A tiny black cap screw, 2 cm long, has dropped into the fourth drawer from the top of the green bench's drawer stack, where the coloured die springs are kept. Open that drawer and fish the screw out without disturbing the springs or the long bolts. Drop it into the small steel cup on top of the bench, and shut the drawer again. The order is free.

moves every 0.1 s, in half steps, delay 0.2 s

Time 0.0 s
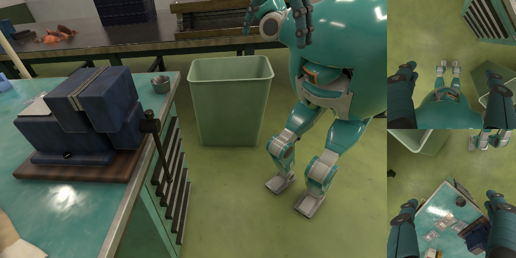C539 R486511460500600499562500421126t500425646i512574647m488574647e539489499 L540535372500600500438500578126t500575645i512426647m488426647e598499331

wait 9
R502504498500502498500t500501500i500499500m500499500 Lt500499500i500501500m500501500
R507522495497510492500t500509500i500491500m500491500 L498506502500502500500t500491500i500509500m500509500
R513544490492518481500t500512500i500488500m500488500e481522522 L493510505500504500500t500488500i500512500m500512500
R522568485490530470500t500511500i500489500m500489500e469538536 L489516507500506500500t500489500i500511500m500511500
R529584480487538462500t500508499i500490499m500490499e468546544 L487520508500508500500t500492500i500511500m500511500
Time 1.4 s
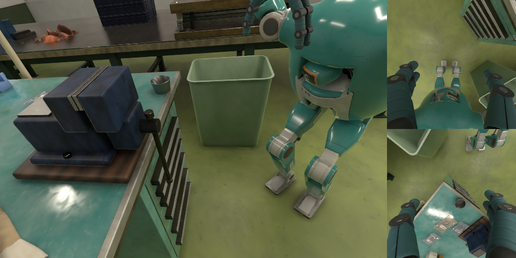C539 R487514459504600498558496418120t500431646i512568647m488568647e538490499 L540536372500600501439499579121t500570646i512432647m488432647e598499331

R533592476485540460500t500506500i500489500m500489500 L489522509500510500500t500493500i500511500m500511500
R533592476485540460500t500506500i500489500m500489500 L489522509500510500500t500494500i500511500m500511500
R533592478487540460500t500506500i500488500m500488500 L487522508500510500500t500494500i500511500m500511500
R535594478487542458500t500507500i500489500m500489500 L487522510500510500500t500494499i500511496m500511496
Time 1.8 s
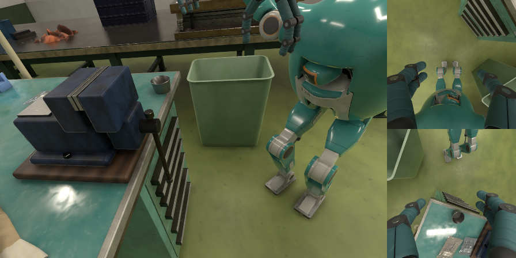C539 R494532455529594484529475408095t500441646i512554647m488554647e532499508 L538540374500600501444500583095t500558646i512446647m488446647e596501331

R535592478485542458500t500508500i500489500m500489500 L487522510500508500500t500493499i500511492m500511492
R537592479485542460500t500508500i500488500m500488500 L489522509500508500500t500492500i500513486m500513486
R535594478487540460500t500509500i500488500m500488500 L487522506500510502500t500491497i500512487m500512487
R535594478487540460500t500509500i500490500m500490500 L487522508500510502500t500491494i500511492m500511492
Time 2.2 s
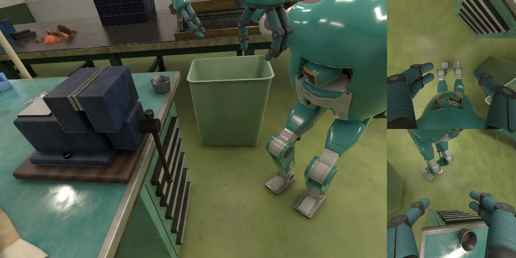C539 R502552449548579462490462408074t500450646i512541647m488541647e531508518 L535545376500600500449500586073t500551645i512461641m488461641e593504332

R537594481485542460500t500509500i500495500m500495500 L487522508500508500500t500491490i500509496m500509496
R537592481485542460500t500511500i500497500m500497500 L487522508500508500500t500487487i500503499m500503499
R535590478487540460500t500504500 L487520508500508500500t500489490i500503500m500503500
R532590474485540460500t500507498i500492498m500492498 L487520508500510500500t500492494i500502500m500502500
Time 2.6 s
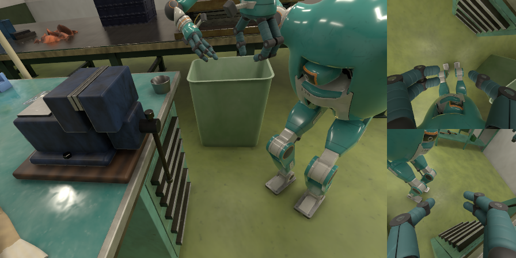C539 R510572444554558438450463422053t500460646i512531647m488531647e534508520 L532550378500600500456499590047t500538638i512474631m488474631e590506333

R524586471485540460500t500504500i500499500m500499500 L487522508500510500500t500495498
R519582466483538459500t500507499i500496499m500496499 L487522508498508500500t500501503
R511576463481538459500t500515497i500491498m500491498 L487522508498508500500t500498501i500506498m500506498
R506574458481538459500t500501500i500502500m500502500 L487520508500510500500t500497499i500501500m500501500
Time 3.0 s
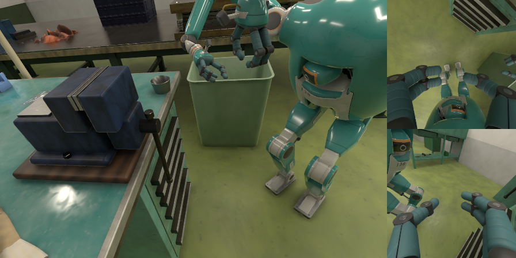C539 R516591438546534418420476445042t500468645i512527646m488527646e528516521 L529554380500600500462500593035t500528629i512476631m488476631e588509334

R498568453481538461500 L487520508500510500500i500499500m500499500
R491564448479538461500 L485522508500508500500
R483560445477536461500 L485522508500508500500
R478558441475536458500 L487522508500510500500
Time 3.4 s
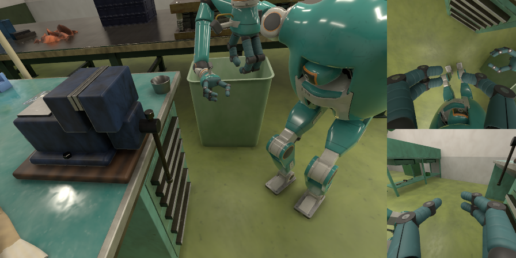C539 R516606428527509404404497473038t500471645i512527646m488527646e516534520 L526559381500600499469500595031t500526629i512477630m488477630e585511336

R474554438475538460500 L487520508500510500500
R472552438475538460500 L487520508500508500500
R470550436475538460500 L487522508500508500500
R468550435475536460500 L485522508500508500500
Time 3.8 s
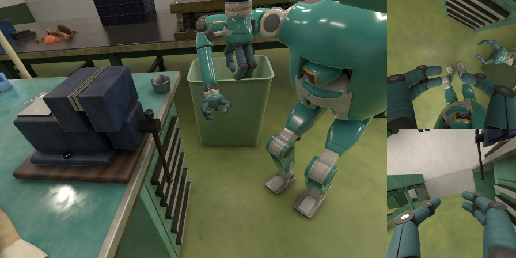C539 R510618415499486401403524498041t500470645i512528646m488528646e509560514 L523563383500600500475500597032t500525629i512476630m488476630e582514338

R470550436475536460500e514616443 L485520508500510500500
R470550434475536458500e523612436 L487520508500510500500
R471548432475536460500e531608432 L487522506500508500500
R470548434475536460500e540600429 L487522506500508500500
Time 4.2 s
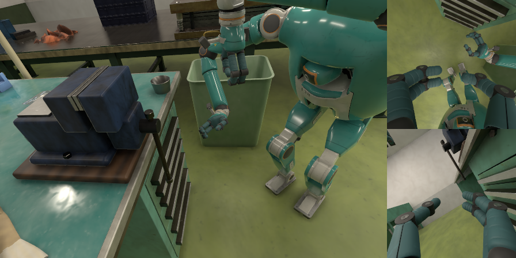C539 R503629401467473410416552515041t500470645i512528646m488528646e510587504 L520568385500600500482500598032t500525629i512476630m488476630e579517340

R470548434475538458500e547594421 L485522508500510500500
R470548434475538458500e552584414 L485520508500510500500
R471546432475536460500e555574406 L485520508500508500500
R469546431473536460500e556560400 L485520508500508500500
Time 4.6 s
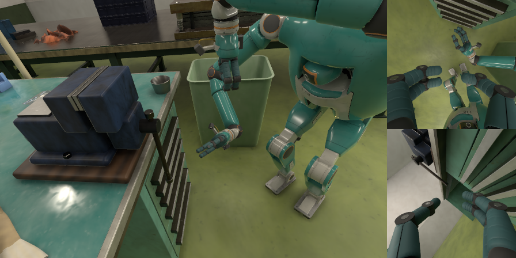C539 R496640388435472429441578522041t500470645i512528646m488528646e518609488 L517573387501600499489501599032t500525629i512476630m488476630e577520343

R469546431475536458500 L487522508500510500500
R469544431475536460500 L487522508500510500500
R467544431475536460500 L485520508500508500500
R469544433475534460500 L485520508500508498500
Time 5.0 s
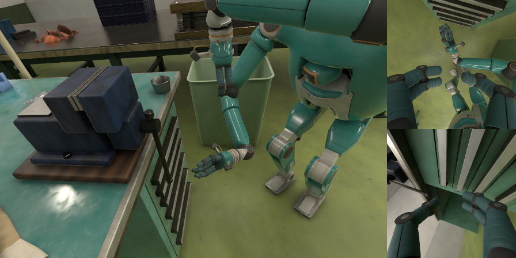C539 R488651374412483455473595517041t500470645i512528646m488528646e530622467 L514577389501600499496501600032t500525629i512476630m488476630e574523346

R475536444480526467500 L489516507500506498500
R483526459485518476500 L493512505500504500500
R490514481492510485500 L496506503
R497504494499504494500
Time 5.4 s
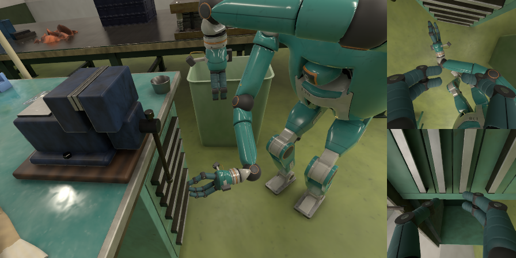C539 R482660362402500478500600503041t500470645i512528646m488528646e542624441 L511581390502600499501501600032t500525629i512476630m488476630e572526349

hold
hold
L500500498
R500508500e514516504 L500508498e498508500
R502524500e534538504 L500524500e495528495
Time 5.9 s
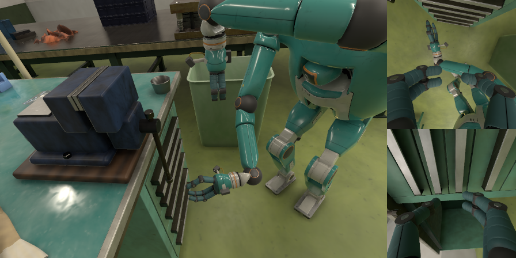C539 R481661360402504481504600501041t500470645i512528646m488528646e544623436 L511582390501600499501501600032t500525629i512476630m488476630e572527349

R504542503e546556504 L500540500e491548493
R502550500500500500500e545558498 L498550500e491558491
R500556500e537554493 L500554498500502498500e489562489
R500548500e527550495 L500548500e491556491
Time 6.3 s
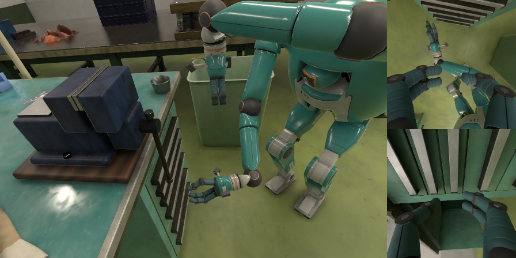C539 R482666360402505481505600501041t500470645i512528646m488528646e550629436 L511587390502600499501501600032t500525629i512476630m488476630e571532348

R500544500e520550499 L498544500500500500500e491550491
R500540500e518550500 L500540500e493548491
R500542500e518550498 L500540498e491550489
R498538500e518550498 L500538500e491548491
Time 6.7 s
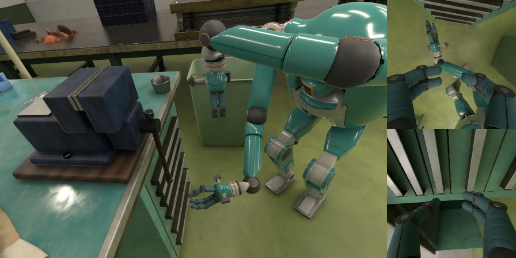C539 R482677360402505481505600501041t500470645i512528646m488528646e556641435 L511598390502600500502500600032t500525629i512476630m488476630e569545346

R500538498e520550499 L500540500e491550491
R498534500e522550499 L500536500e491548491
R498524498e526552499 L502526502e491544491
Re526536499 L502512502498500502500e495528495
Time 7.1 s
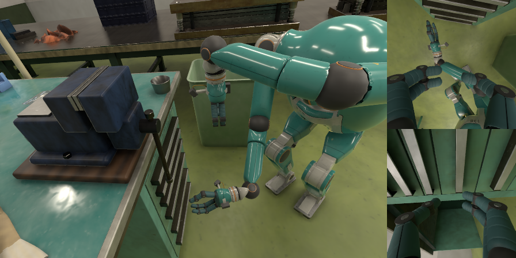C539 R481686360402505481505600501041t500470645i512528646m488528646e561652435 L511607390502600500502500600032t500525629i512476630m488476630e567556344

hold
R500496500 L500496500
hold
L500504500
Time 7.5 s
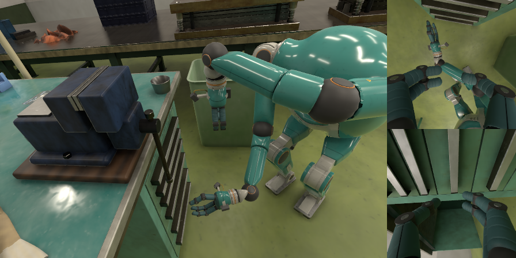C539 R481689360402505481505600501041t500470645i512528646m488528646e565659435 L511610390501600499502501600032t500525629i512476630m488476630e566562343

hold
R481504504
R457508508
R434510511500500502500
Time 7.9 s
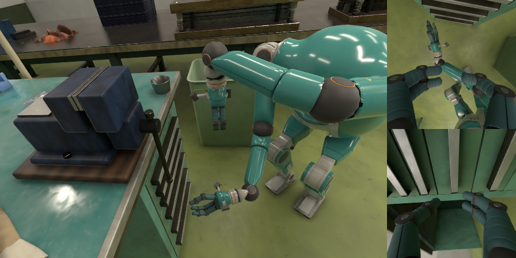C539 R481689360402505481505600501041t500470645i512528646m488528646e565659435 L511610390501600499502501600032t500525629i512476630m488476630e566562343

R420510514
R422508512
R436504510
R457500504
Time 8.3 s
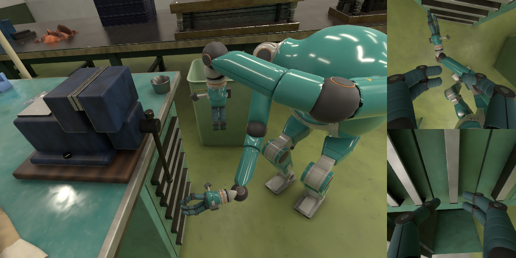C539 R468691362402503481503600501041t500470645i512528646m488528646e556657433 L511610390501600499502501600032t500525629i512476630m488476630e566562343

R475500503
R488500502
hold
Ri500502501
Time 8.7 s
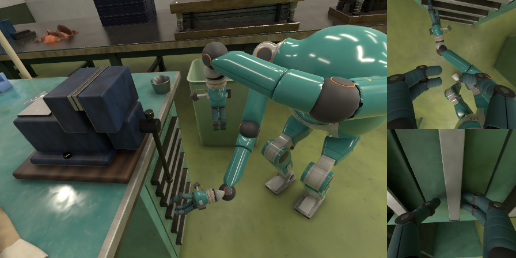C539 R458691364402504481504600500041t500470645i512528646m488528646e549655432 L511610390501600499502501600032t500525629i512476630m488476630e566562343

Rt500501500i500501501m500499500
Rt500504500i500497501m500496500
hold
Rt500504500i500497501m500496500
Rt500504500i500496500m500496500
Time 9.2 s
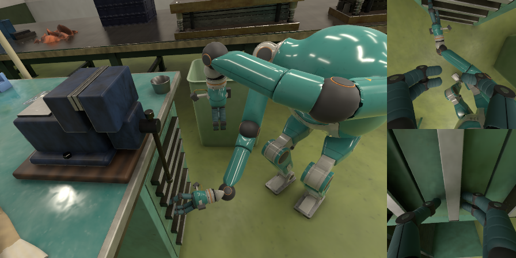C539 R458692364402504481504600500037t500472645i512527646m488526646e549655432 L511610390501600499502501600032t500525629i512476630m488476630e566562343

Rt500504500m500496500
Rt500504500i500496500m500496500
Rt500504500m500496500
Rt500504500m500496500
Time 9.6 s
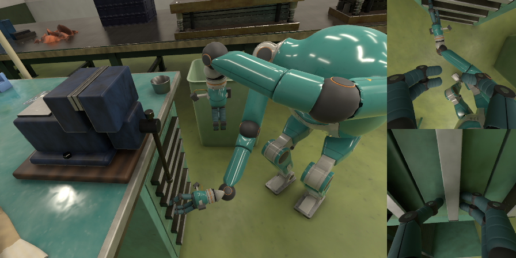C539 R458692364402505481505600500030t500477645i512526646m488522646e549655432 L511610390501600499502501600032t500525629i512476630m488476630e566562343

Rt500504500m500496500
Rt500504500i500501500m500496500
Rt500504500m500496500
Rt500504501i500501501m500496501
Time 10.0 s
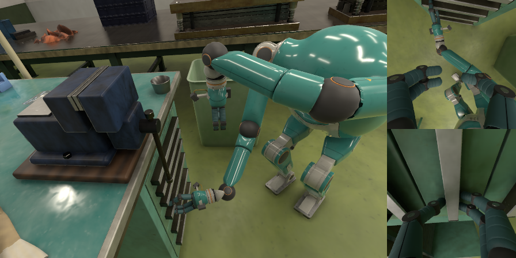C539 R458692364402505481505600500022t500482645i512525646m488517646e549655432 L511610390501600499502501600032t500525629i512476630m488476630e566562343

Rt500504500i500502501m500496500
Rt500499500m500495500
Rt500503499i500499500m500498499
Rt500514494i500491498m500490496
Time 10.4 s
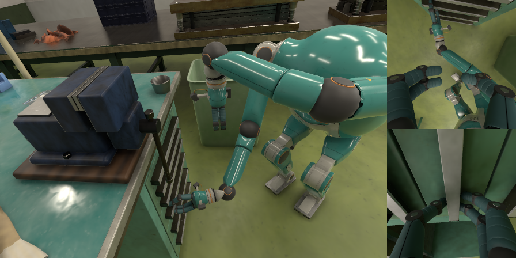C539 R458691364402504481504600500019t500484646i512526646m488513647e549655432 L511610390501600499502501600032t500525629i512476630m488476630e566562343

Rt500525488i500483496m500483492
Rt500529484i500478494m500479490
Rt500525485i500486496m500478489
Rt500524486i500495499m500474487
Ri500501501m500473487
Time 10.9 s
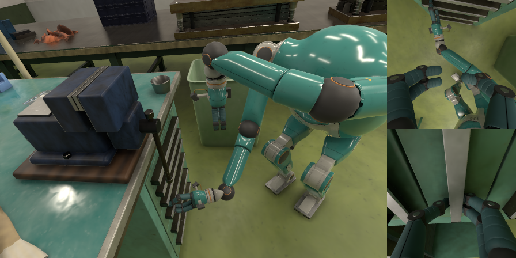C539 R457690364402503481503600500001t500492643i512510641m488512646e548655432 L511610390501600499502501600032t500525629i512476630m488476630e566562343

hold
hold
hold
Re489502511
Re478500515
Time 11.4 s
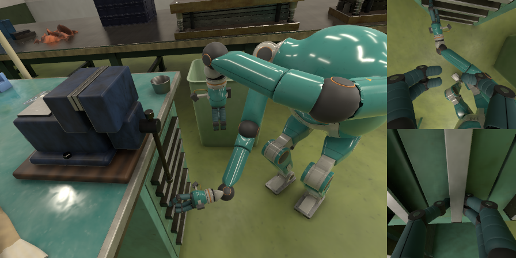C539 R457690364402502481502600501000t500493643i512509641m488511646e548654431 L511610390501600499502501600032t500525629i512476630m488476630e566562343

Re476498515
Re478498513
Re478498511
R508512503i500502502m500474486 L498506500
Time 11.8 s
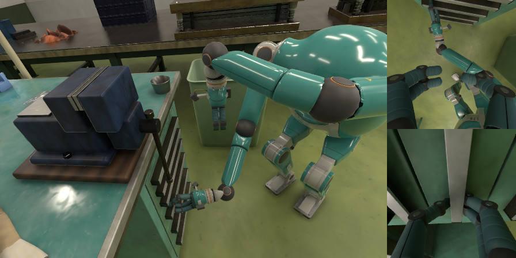C539 R457690364402502481502600501000t500493643i512509641m488511646e544654433 L511610390501600499502501600032t500525629i512476630m488476630e566562343

R518512502e500506512 L496518499500502500500
R532512500e512512514 L492530499
R551512497e526518516 L490540499502504500500
R575512494i500494497m500478489e542524520 L490546497502504500500
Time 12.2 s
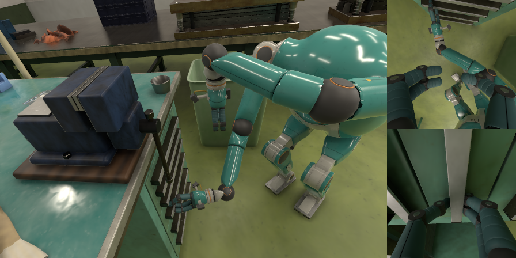C539 R457690364402502482502600501000t500493643i512509642m488511646e540653434 L511611390501600499502501600032t500525629i512476630m488476630e566563343

R598512491e554528521 L488550496500504498500
R614512489e562526518 L488550496500504500500
R618512489e565522515 L488548498500504500500
R618512489e565518511 L490548497500504500500
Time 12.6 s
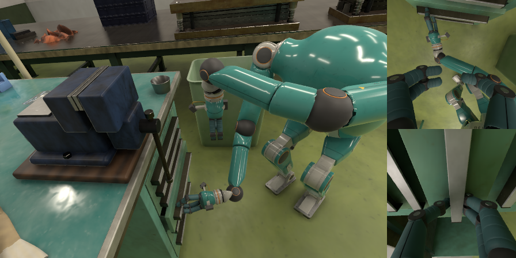C539 R471690362402502482501600501000t500492643i512509641m488511646e549657437 L508623390502600499505500600032t500525629i512476630m488476630e564570343

R616512489e564516506 L488548498500504500500
R614512489499500494500 L488548496500504500500
R614512489 L488550498500504500500
R614512491 L488548496500504500500
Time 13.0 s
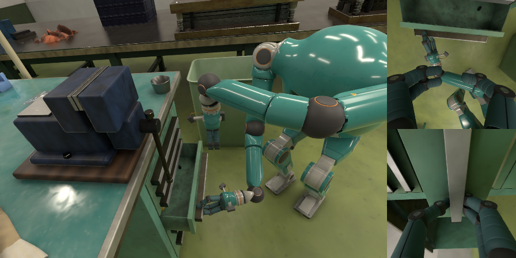C539 R489690360402502482501600501000t500492643i512508641m488511646e558659437 L506632389502600499508501600032t500525629i512476630m488476630e564574344

R616512489 L488548496502504500500
R616512489e554496491 L488548496502504500500
R616512489e550494488 L488548498500504500500
R604512492e550492486 L490544499500504500500
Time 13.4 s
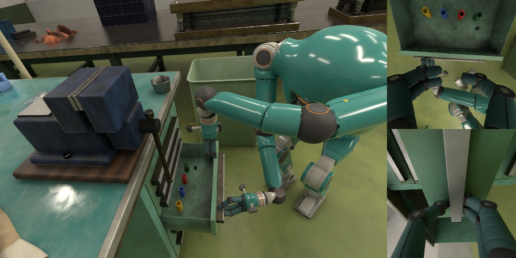C539 R510690357402502482502600501000t500492643i512508641m488511646e569659435 L503643389503600500511500599032t500525629i512476630m488476630e563580346

R588512493e546490488 L492532499
R561512496 L494520497500502500500
R536510499 L498510498
hold
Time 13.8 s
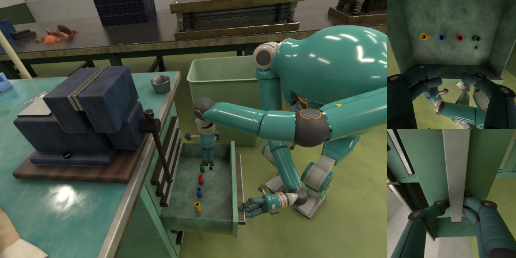C539 R528690355402502482502600501000t500492643i512508641m488511646e577658432 L501652388503600500514500599032t500525629i512476630m488476630e562585349

hold
hold
L504508513502492502500
L508520529501482506500
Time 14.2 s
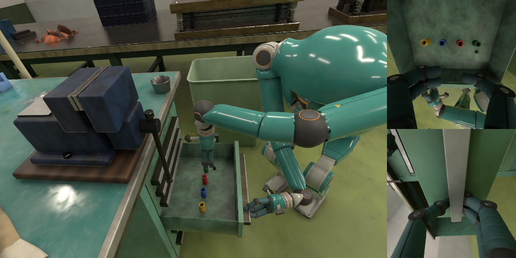C539 R531690354402502482502600501000t500492643i512508641m488511646e579657431 L501653388503600500514500599032t500525629i512476630m488476630e562586349

L512532544503474508500
L517538553503468510500
L519540555502464512500
L519540557502464512500
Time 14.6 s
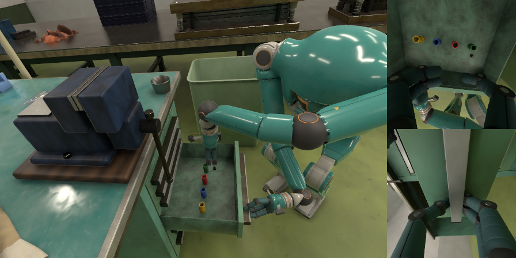C539 R531690354402502482502600501000t500492643i512508641m488511646e579657431 L503658395498600501500499600032t500525629i512476630m488476630e563588349

L519542557505464511500
L516542559504464513500
L517546557502466512500
L513554554503468510500
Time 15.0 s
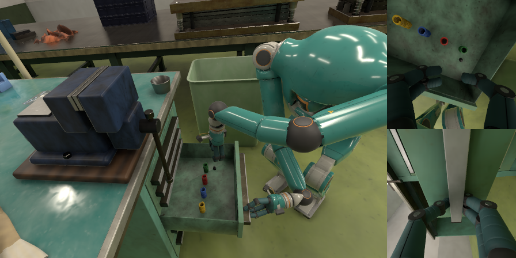C539 R531690354402502482502600501000t500492643i512508641m488511646e579657431 L507667408489599502473495596032t500525629i512476630m488476630e563593352

L503570537503476506500
L493582519501486504500
L487586506
L486584502
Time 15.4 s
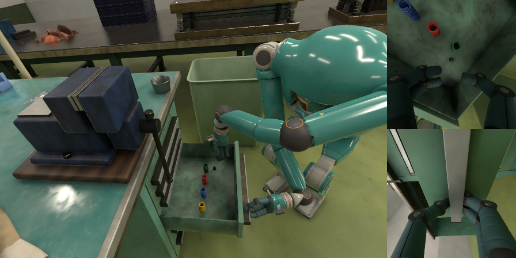C539 R531690354402502482502600501000t500492643i512508641m488511646e579657431 L509680418483599501455491589032t500525629i512476630m488476630e563601360

L486568500
L490548501
L494524499
hold
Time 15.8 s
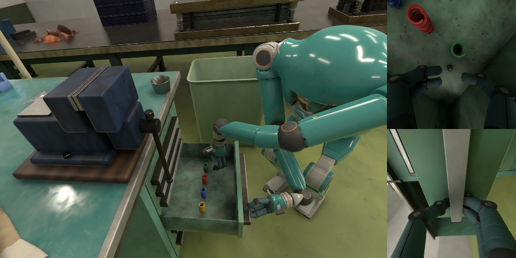C539 R531690354402502482502600501000t500492643i512508641m488511646e579657431 L506697419482598500454491588032t500525629i512476630m488476630e566612370

L500500498
hold
L500502500
L504512501
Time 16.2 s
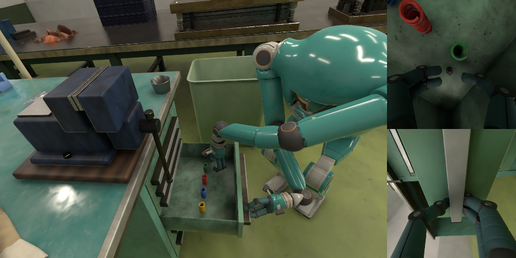C539 R531690354402502482502600501000t500492643i512508641m488511646e579657431 L506698418482598501454491588032t500525629i512476630m488476630e566612371

L506522503
L504526503
L500524502
L496524499
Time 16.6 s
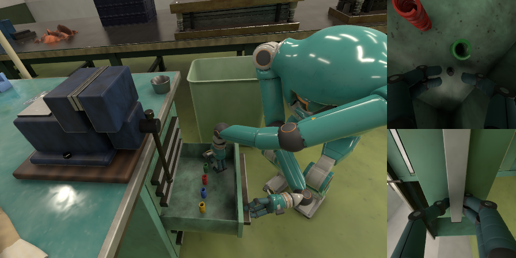C539 R531690354402502482502600501000t500492643i512508641m488511646e579657431 L506701419482598500454491588032t500525629i512476630m488476630e567614371

L496524499
L498514502
Lm500499502
Lt500496500i500505500m500503502
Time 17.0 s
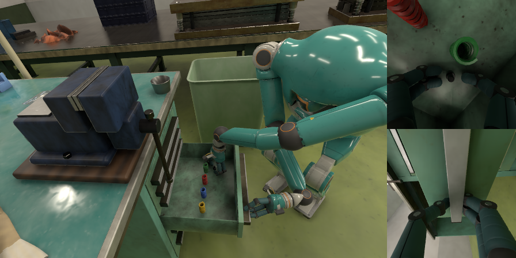C539 R531690354402502482502600501000t500492643i512508641m488511646e579657431 L506706419482598500454492588032t500525629i512476630m488477628e569617376

Lt500495500
hold
Lt500497500i500505500m500503502
Lt500498500i500505500
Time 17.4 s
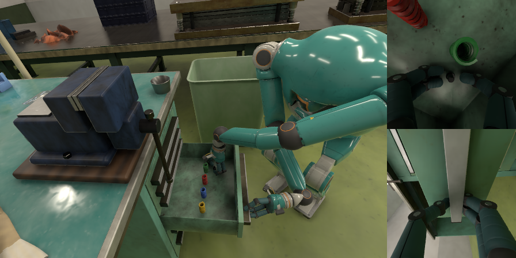C539 R531690354402502482502600501000t500492643i512508641m488511646e579657431 L506706419483598500454492588025t500522629i512480630m488479628e569617376

Lt500497500i500505500m500503502
L500506502t500497500i500505500m500503502
Lt500497500i500505500
Lt500497500i500505500m500503502
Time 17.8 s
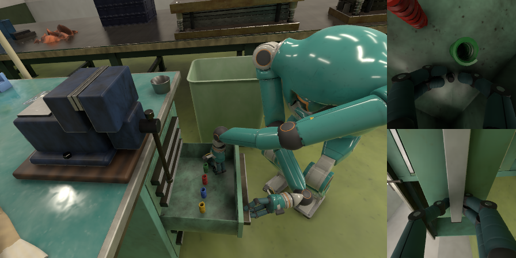C539 R531690354402502482502600501000t500492643i512508641m488511646e579657431 L506706419483598500454492588018t500519629i512485630m488482628e569617376

Lt500496500i500505500
Lt500496500i500505500m500502502
Lt500501500i500501500m500502502
Li500499500m500502503
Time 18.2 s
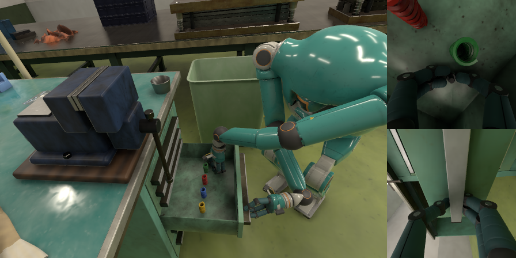C539 R531690354402502482502600501000t500492643i512508641m488511646e579657431 L506706419483598500454492588010t500515630i512490631m488485628e569617376

Lt500499499i500501499m500499502
Lt500496498i500503499m500499501
hold
L500500500i500503499m500500501
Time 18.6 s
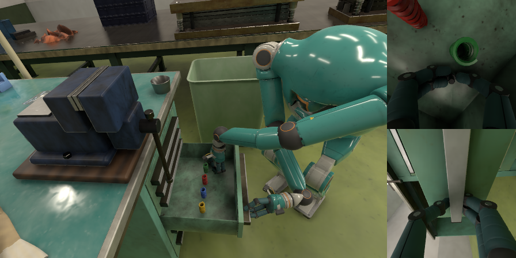C539 R531690354402502482502600501000t500492643i512508641m488511646e579657431 L506706419482598500454492588009t500515629i512491630m488487628e569617376

L502494500
L504486501m500501501
L504478499t500498500m500502500
L506456499i500501500
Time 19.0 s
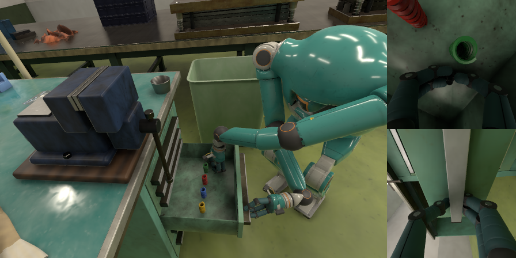C539 R531690354402502482502600501000t500492643i512508641m488511646e579657431 L506705419482598500454491588007t500513628i512493630m488486629e568617375

L514422500t500499500m500502499
L520398499
L522390499t500498500i500502500m500503499
L518404498i500502499
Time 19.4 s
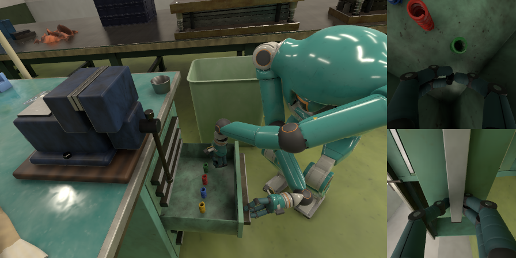C539 R531690354402502482502600501000t500492643i512508641m488511646e579657431 L508692419482598501454491588006t500513629i512493630m488486630e566611367

L514426500m500504498
L510454499t500497499i500502499
L504480501
Lt500498499
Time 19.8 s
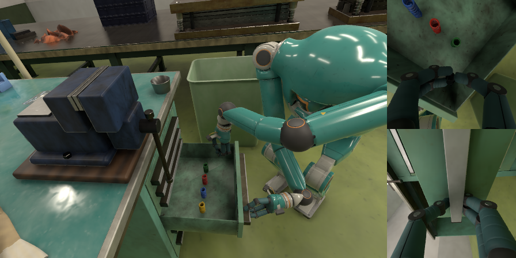C539 R531690354402502482502600501000t500492643i512508641m488511646e579657431 L512673419482598501454491588006t500513630i512494630m488486630e563599358

Li500501500
Lm500503498
hold
L500498500
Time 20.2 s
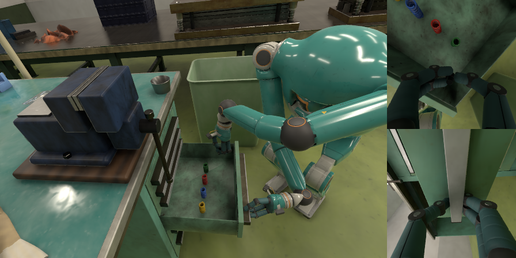C539 R531690354402502482502600501000t500492643i512508641m488511646e579657431 L512672419482598501454491588005t500513630i512494630m488486630e562598358

L494478501499504504500
L488452502499508508500
L482426502498512512500
L477408503498516514500
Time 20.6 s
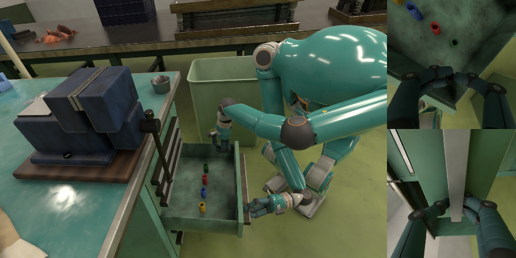C539 R531690354402502482502600501000t500492643i512508641m488511646e579657431 L511669419480598501456490589005t500513630i512494631m488486630e562597357

L475400505498516516500
L473400505498516516500
L473400505498518516500
L475402505498518516500
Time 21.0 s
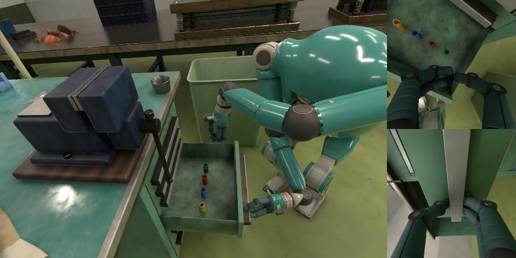C539 R531690354402502482502600501000t500492643i512508641m488511646e579657431 L506649420470595502467487594005t500513630i512494631m488486630e561586355

L475402503498516516500
L475400505498516516500
L475400505498516516500
L473400503498516516500
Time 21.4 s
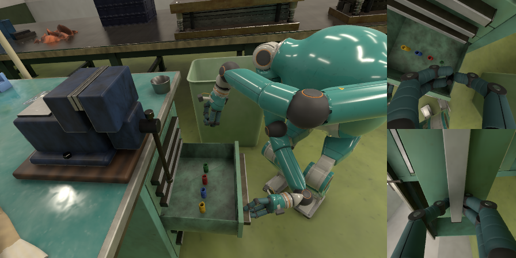C539 R531690354402502482502600501000t500492643i512508641m488511646e579657431 L500627421459591505481486597005t500513630i512494631m488486630e561574353

L473402503498518514500
L475402505498518516500
L473402505498516516500
L471404504498516516500
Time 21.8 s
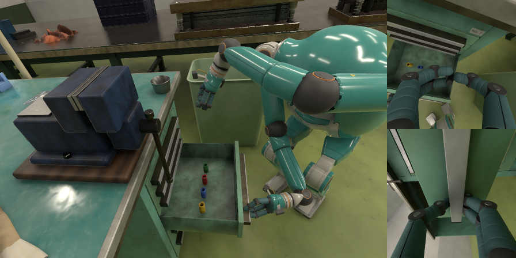C539 R531690354402502482502600501000t500492643i512508641m488511646e579657431 L493602422448585510497486599005t500513630i512494631m488486630e563561353

L467404506498518518500
L461406507498518518500
L449414507498518518500
L438426510497518520500
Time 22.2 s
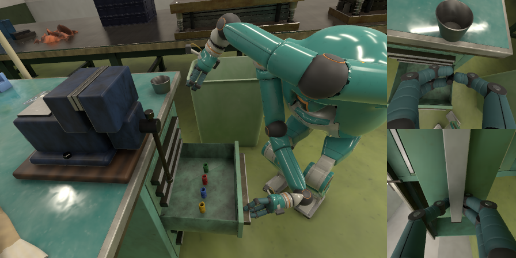C539 R531690354402502482502600501000t500492643i512508641m488511646e579657431 L487584423440579515510489599005t500513630i512494631m488486630e564554355

L422446510499518520500
L414470511499516520500t500498500m500504498
L422500508498510516500
L441522506499506510500m500505497
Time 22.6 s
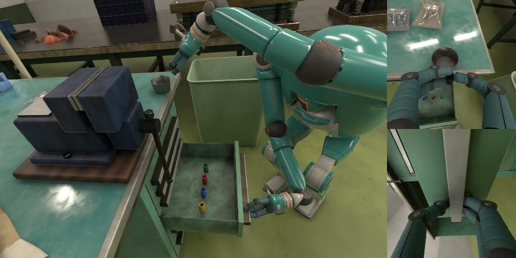C539 R531690354402502482502600501000t500492643i512508641m488511646e579657431 L472569425433571522524492597005t500513630i512494631m488486630e565550363

L461528505t500497499
L477524503t500498499m500504498
L492514501m500503499
hold
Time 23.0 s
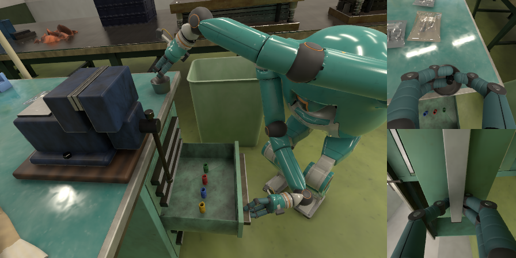C539 R531690354402502482502600501000t500492643i512508641m488511646e579657431 L460573426430567525528494596005t500513630i512494631m488487630e563554374

hold
hold
Lt500499499i500501500m500502499
Lt500500501i500501500m500501500
Lt500502500i500498500m500498500
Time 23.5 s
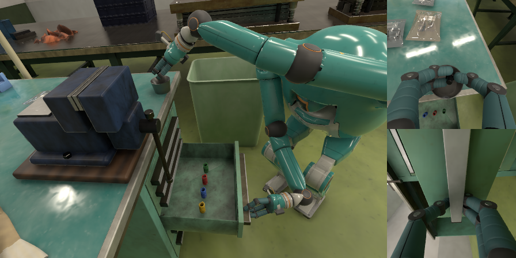C539 R531690354402502482502600501000t500492643i512508641m488511646e579657431 L460574427430567525528495596005t500513630i512494631m488486630e563555375

Lt500503500i500497500m500497500
Lt500504500i500495500m500495500
Lt500507500i500488500m500492500
Lt500508499i500486499m500492500
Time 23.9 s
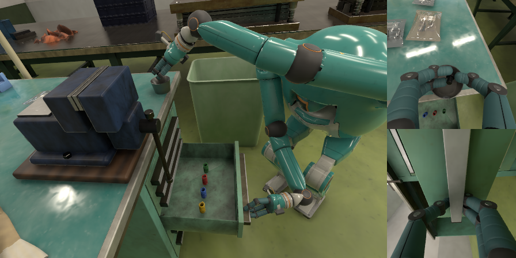C539 R531690354402502482502600501000t500492643i512508641m488511646e579657431 L460574427430567525528495596008t500514630i512493631m488485630e563555375

Lm500496500
Lt500503499i500494500
hold
hold
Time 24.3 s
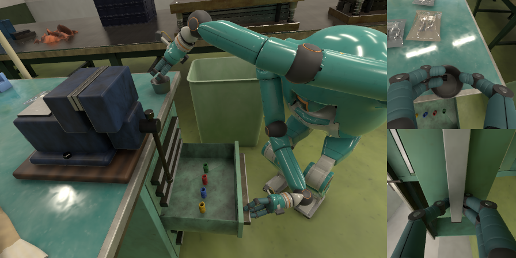C539 R531690354402502482502600501000t500492643i512508641m488511646e579657431 L460574426430567525528495596027t500522630i512480630m488477630e563555375

hold
hold
hold
hold
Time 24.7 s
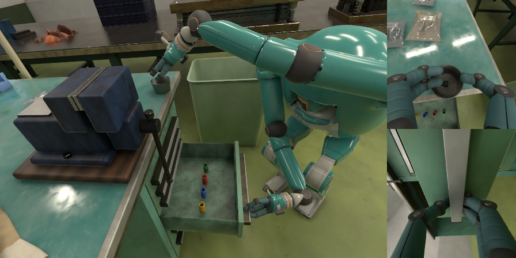C539 R531690354402502482502600501000t500492643i512508641m488511646e579657431 L460574426430567524528495596029t500523629i512478631m488477630e563555375

hold
hold
hold
hold
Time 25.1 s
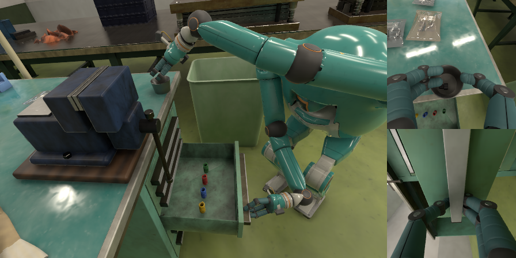C539 R531690354402502482502600501000t500492643i512508641m488511646e579657431 L460574426430567524528495596029t500523629i512478631m488477630e563555375

R489512505 L504486499
R467512508 L510472497t500503500i500496500m500497500
R436512512 L519460492t500511502i500488503m500489503
R407512516 L528460490t500514507i500486507m500487507
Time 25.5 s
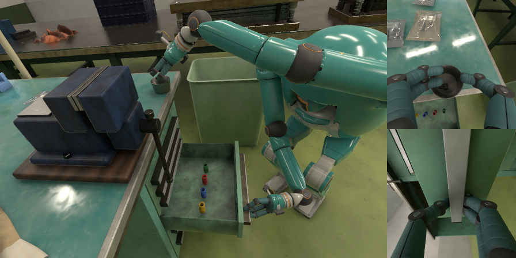C539 R531690354402502481502600501000t500493643i512508641m488511646e579657431 L460573426430567524528495596029t500523629i512478631m488477630e563555375

R395512516 L540470489t500512508i500488507m500489507
R395510516 L552484487i500493505m500493505
R395510516 L557496483
R395510516e439502516 L557502483
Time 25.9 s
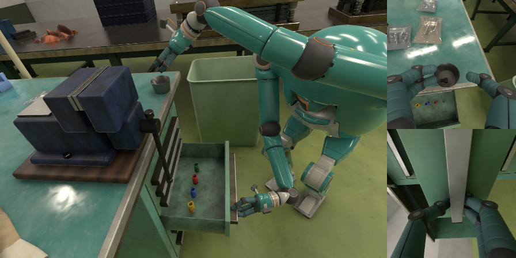C539 R517690356402502481502600501000t500493642i512509641m488510646e572659435 L467565425429566524528495596054t500536635i512465637m488465636e564550368

R393508516 L556502487
R393508516 L558504488
R395506516 L558504488
R395506514 L554502487
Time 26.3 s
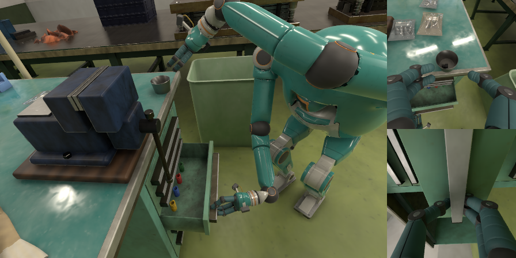C539 R498690358402502481502600501000t500493642i512509640m488511646e561660437 L480564422429566525528495596060t500539638i512462639m488462638e567548353

R395506514 L544502490
R395504514 L531502492
R397504515 L515502496
R403504513
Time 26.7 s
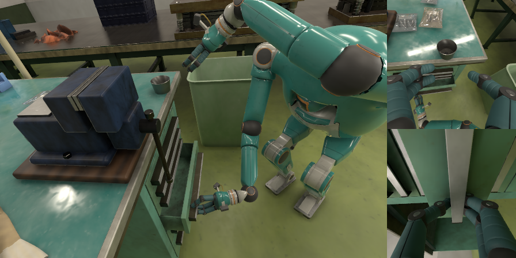C539 R478690361402502481502600501000t500494642i512509640m488511646e551658437 L492564419429566525528494596060t500539638i512462639m488462638e570547344

R422504512
R444504509
R461504507
R469504506
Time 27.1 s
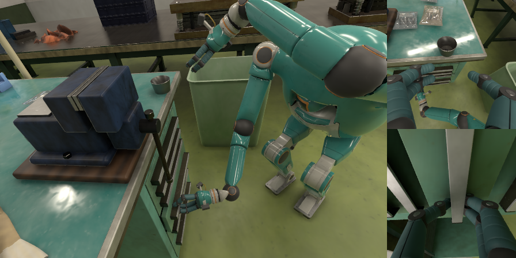C539 R461690363402502482502600501000t500494642i512509640m488511646e542654435 L494564419430566525528494596060t500539638i512462639m488462638e571547343

L500502500
R483504504
hold
hold
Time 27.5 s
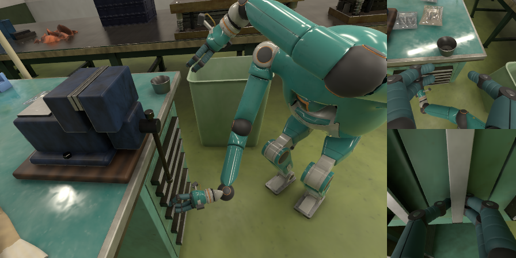C539 R457690363402503482503600501000t500494642i512509640m488511646e540653434 L494564419430567525528494596060t500539638i512462639m488462638e571547343

hold
hold
L494502499
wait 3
R492504503t500511495i500497500m500488496
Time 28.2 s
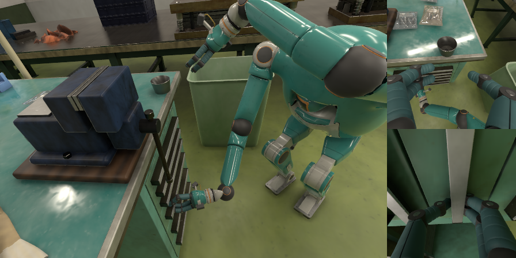C539 R457690363402503482503600501000t500494641i512510640m488511646e540653434 L494564419430567525528494596060t500539638i512462639m488462638e571547343

R498504502t500500501i500499500m500499500e493500507
R500504502t500498500i500501500m500501500
Rt500497500i500503500m500501499
R498504502500498498500t500497500i500504500m500502499
Rt500488502i500511503m500510500
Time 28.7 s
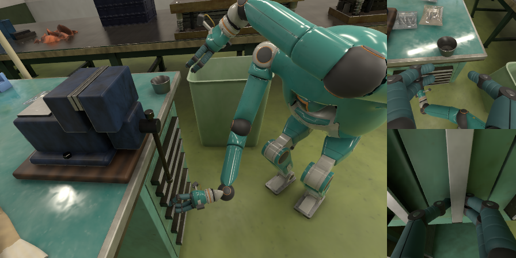C539 R457690364402503482503600501002t500493642i512510641m488514647e539653435 L494564419430567525528494596060t500539638i512462639m488462638e571547343

Rt500481503i500520505m500514500
Rt500479503i500524506
Rt500481502i500524505m500505500
R498500502t500483501i500526504m500504500
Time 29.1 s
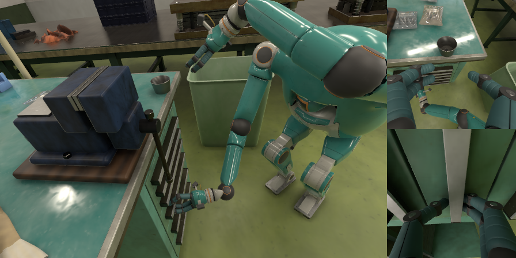C539 R457690364402504481504600501019t500483643i512517642m488521646e539653435 L494564419430567525528494596060t500539638i512462639m488462638e571547343

R514500502t500488500i500529502m500506500
R536502499t500496500i500528500m500508500
R566500491t500499500i500510499m500509500
R584500489i500492500
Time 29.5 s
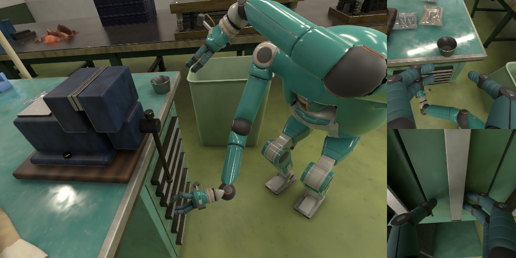C539 R459690364402504481504600501057t500462645i512543647m488529646e540654436 L494564419430567525528494596060t500539638i512462639m488462638e571547343

R590500490i500484501
R588500490i500486501
R572500491
R551500495i500496500
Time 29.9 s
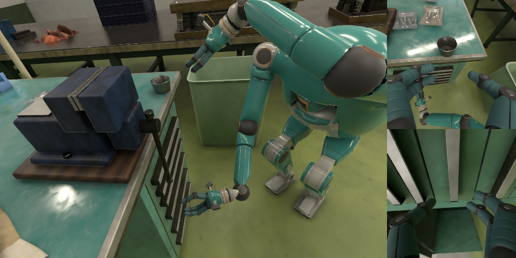C539 R475690362402504481504600501064t500461645i512547646m488537646e549658438 L493564419430567525528494596060t500539638i512462639m488462638e571547343

R527500497
hold
hold
hold
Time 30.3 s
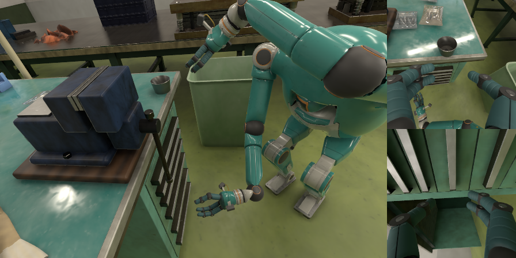C539 R486690360402504481504600501060t500461645i512539647m488537646e556659439 L494564419430567525528494596060t500539638i512462639m488462638e571547343

hold
hold
hold
hold
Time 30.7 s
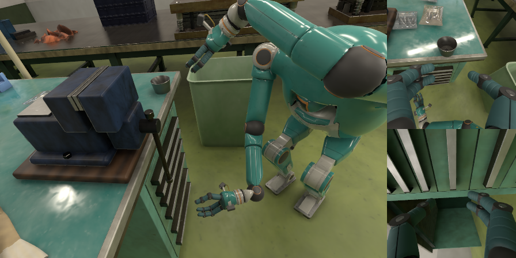C539 R487690360402504481504600501060t500461645i512539647m488537646e556659439 L494564419430567525528494596060t500539638i512462639m488462638e571547343

hold
hold
hold
hold
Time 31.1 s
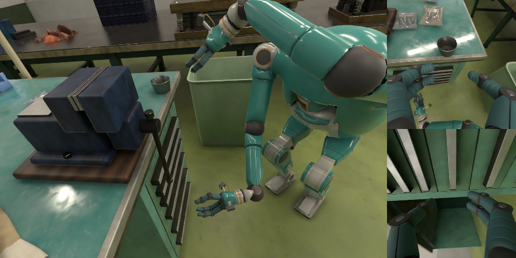C539 R487690360402504481504600501060t500461645i512539647m488537646e556659439 L494564419430567525528494596060t500539638i512462639m488462638e571547343

done
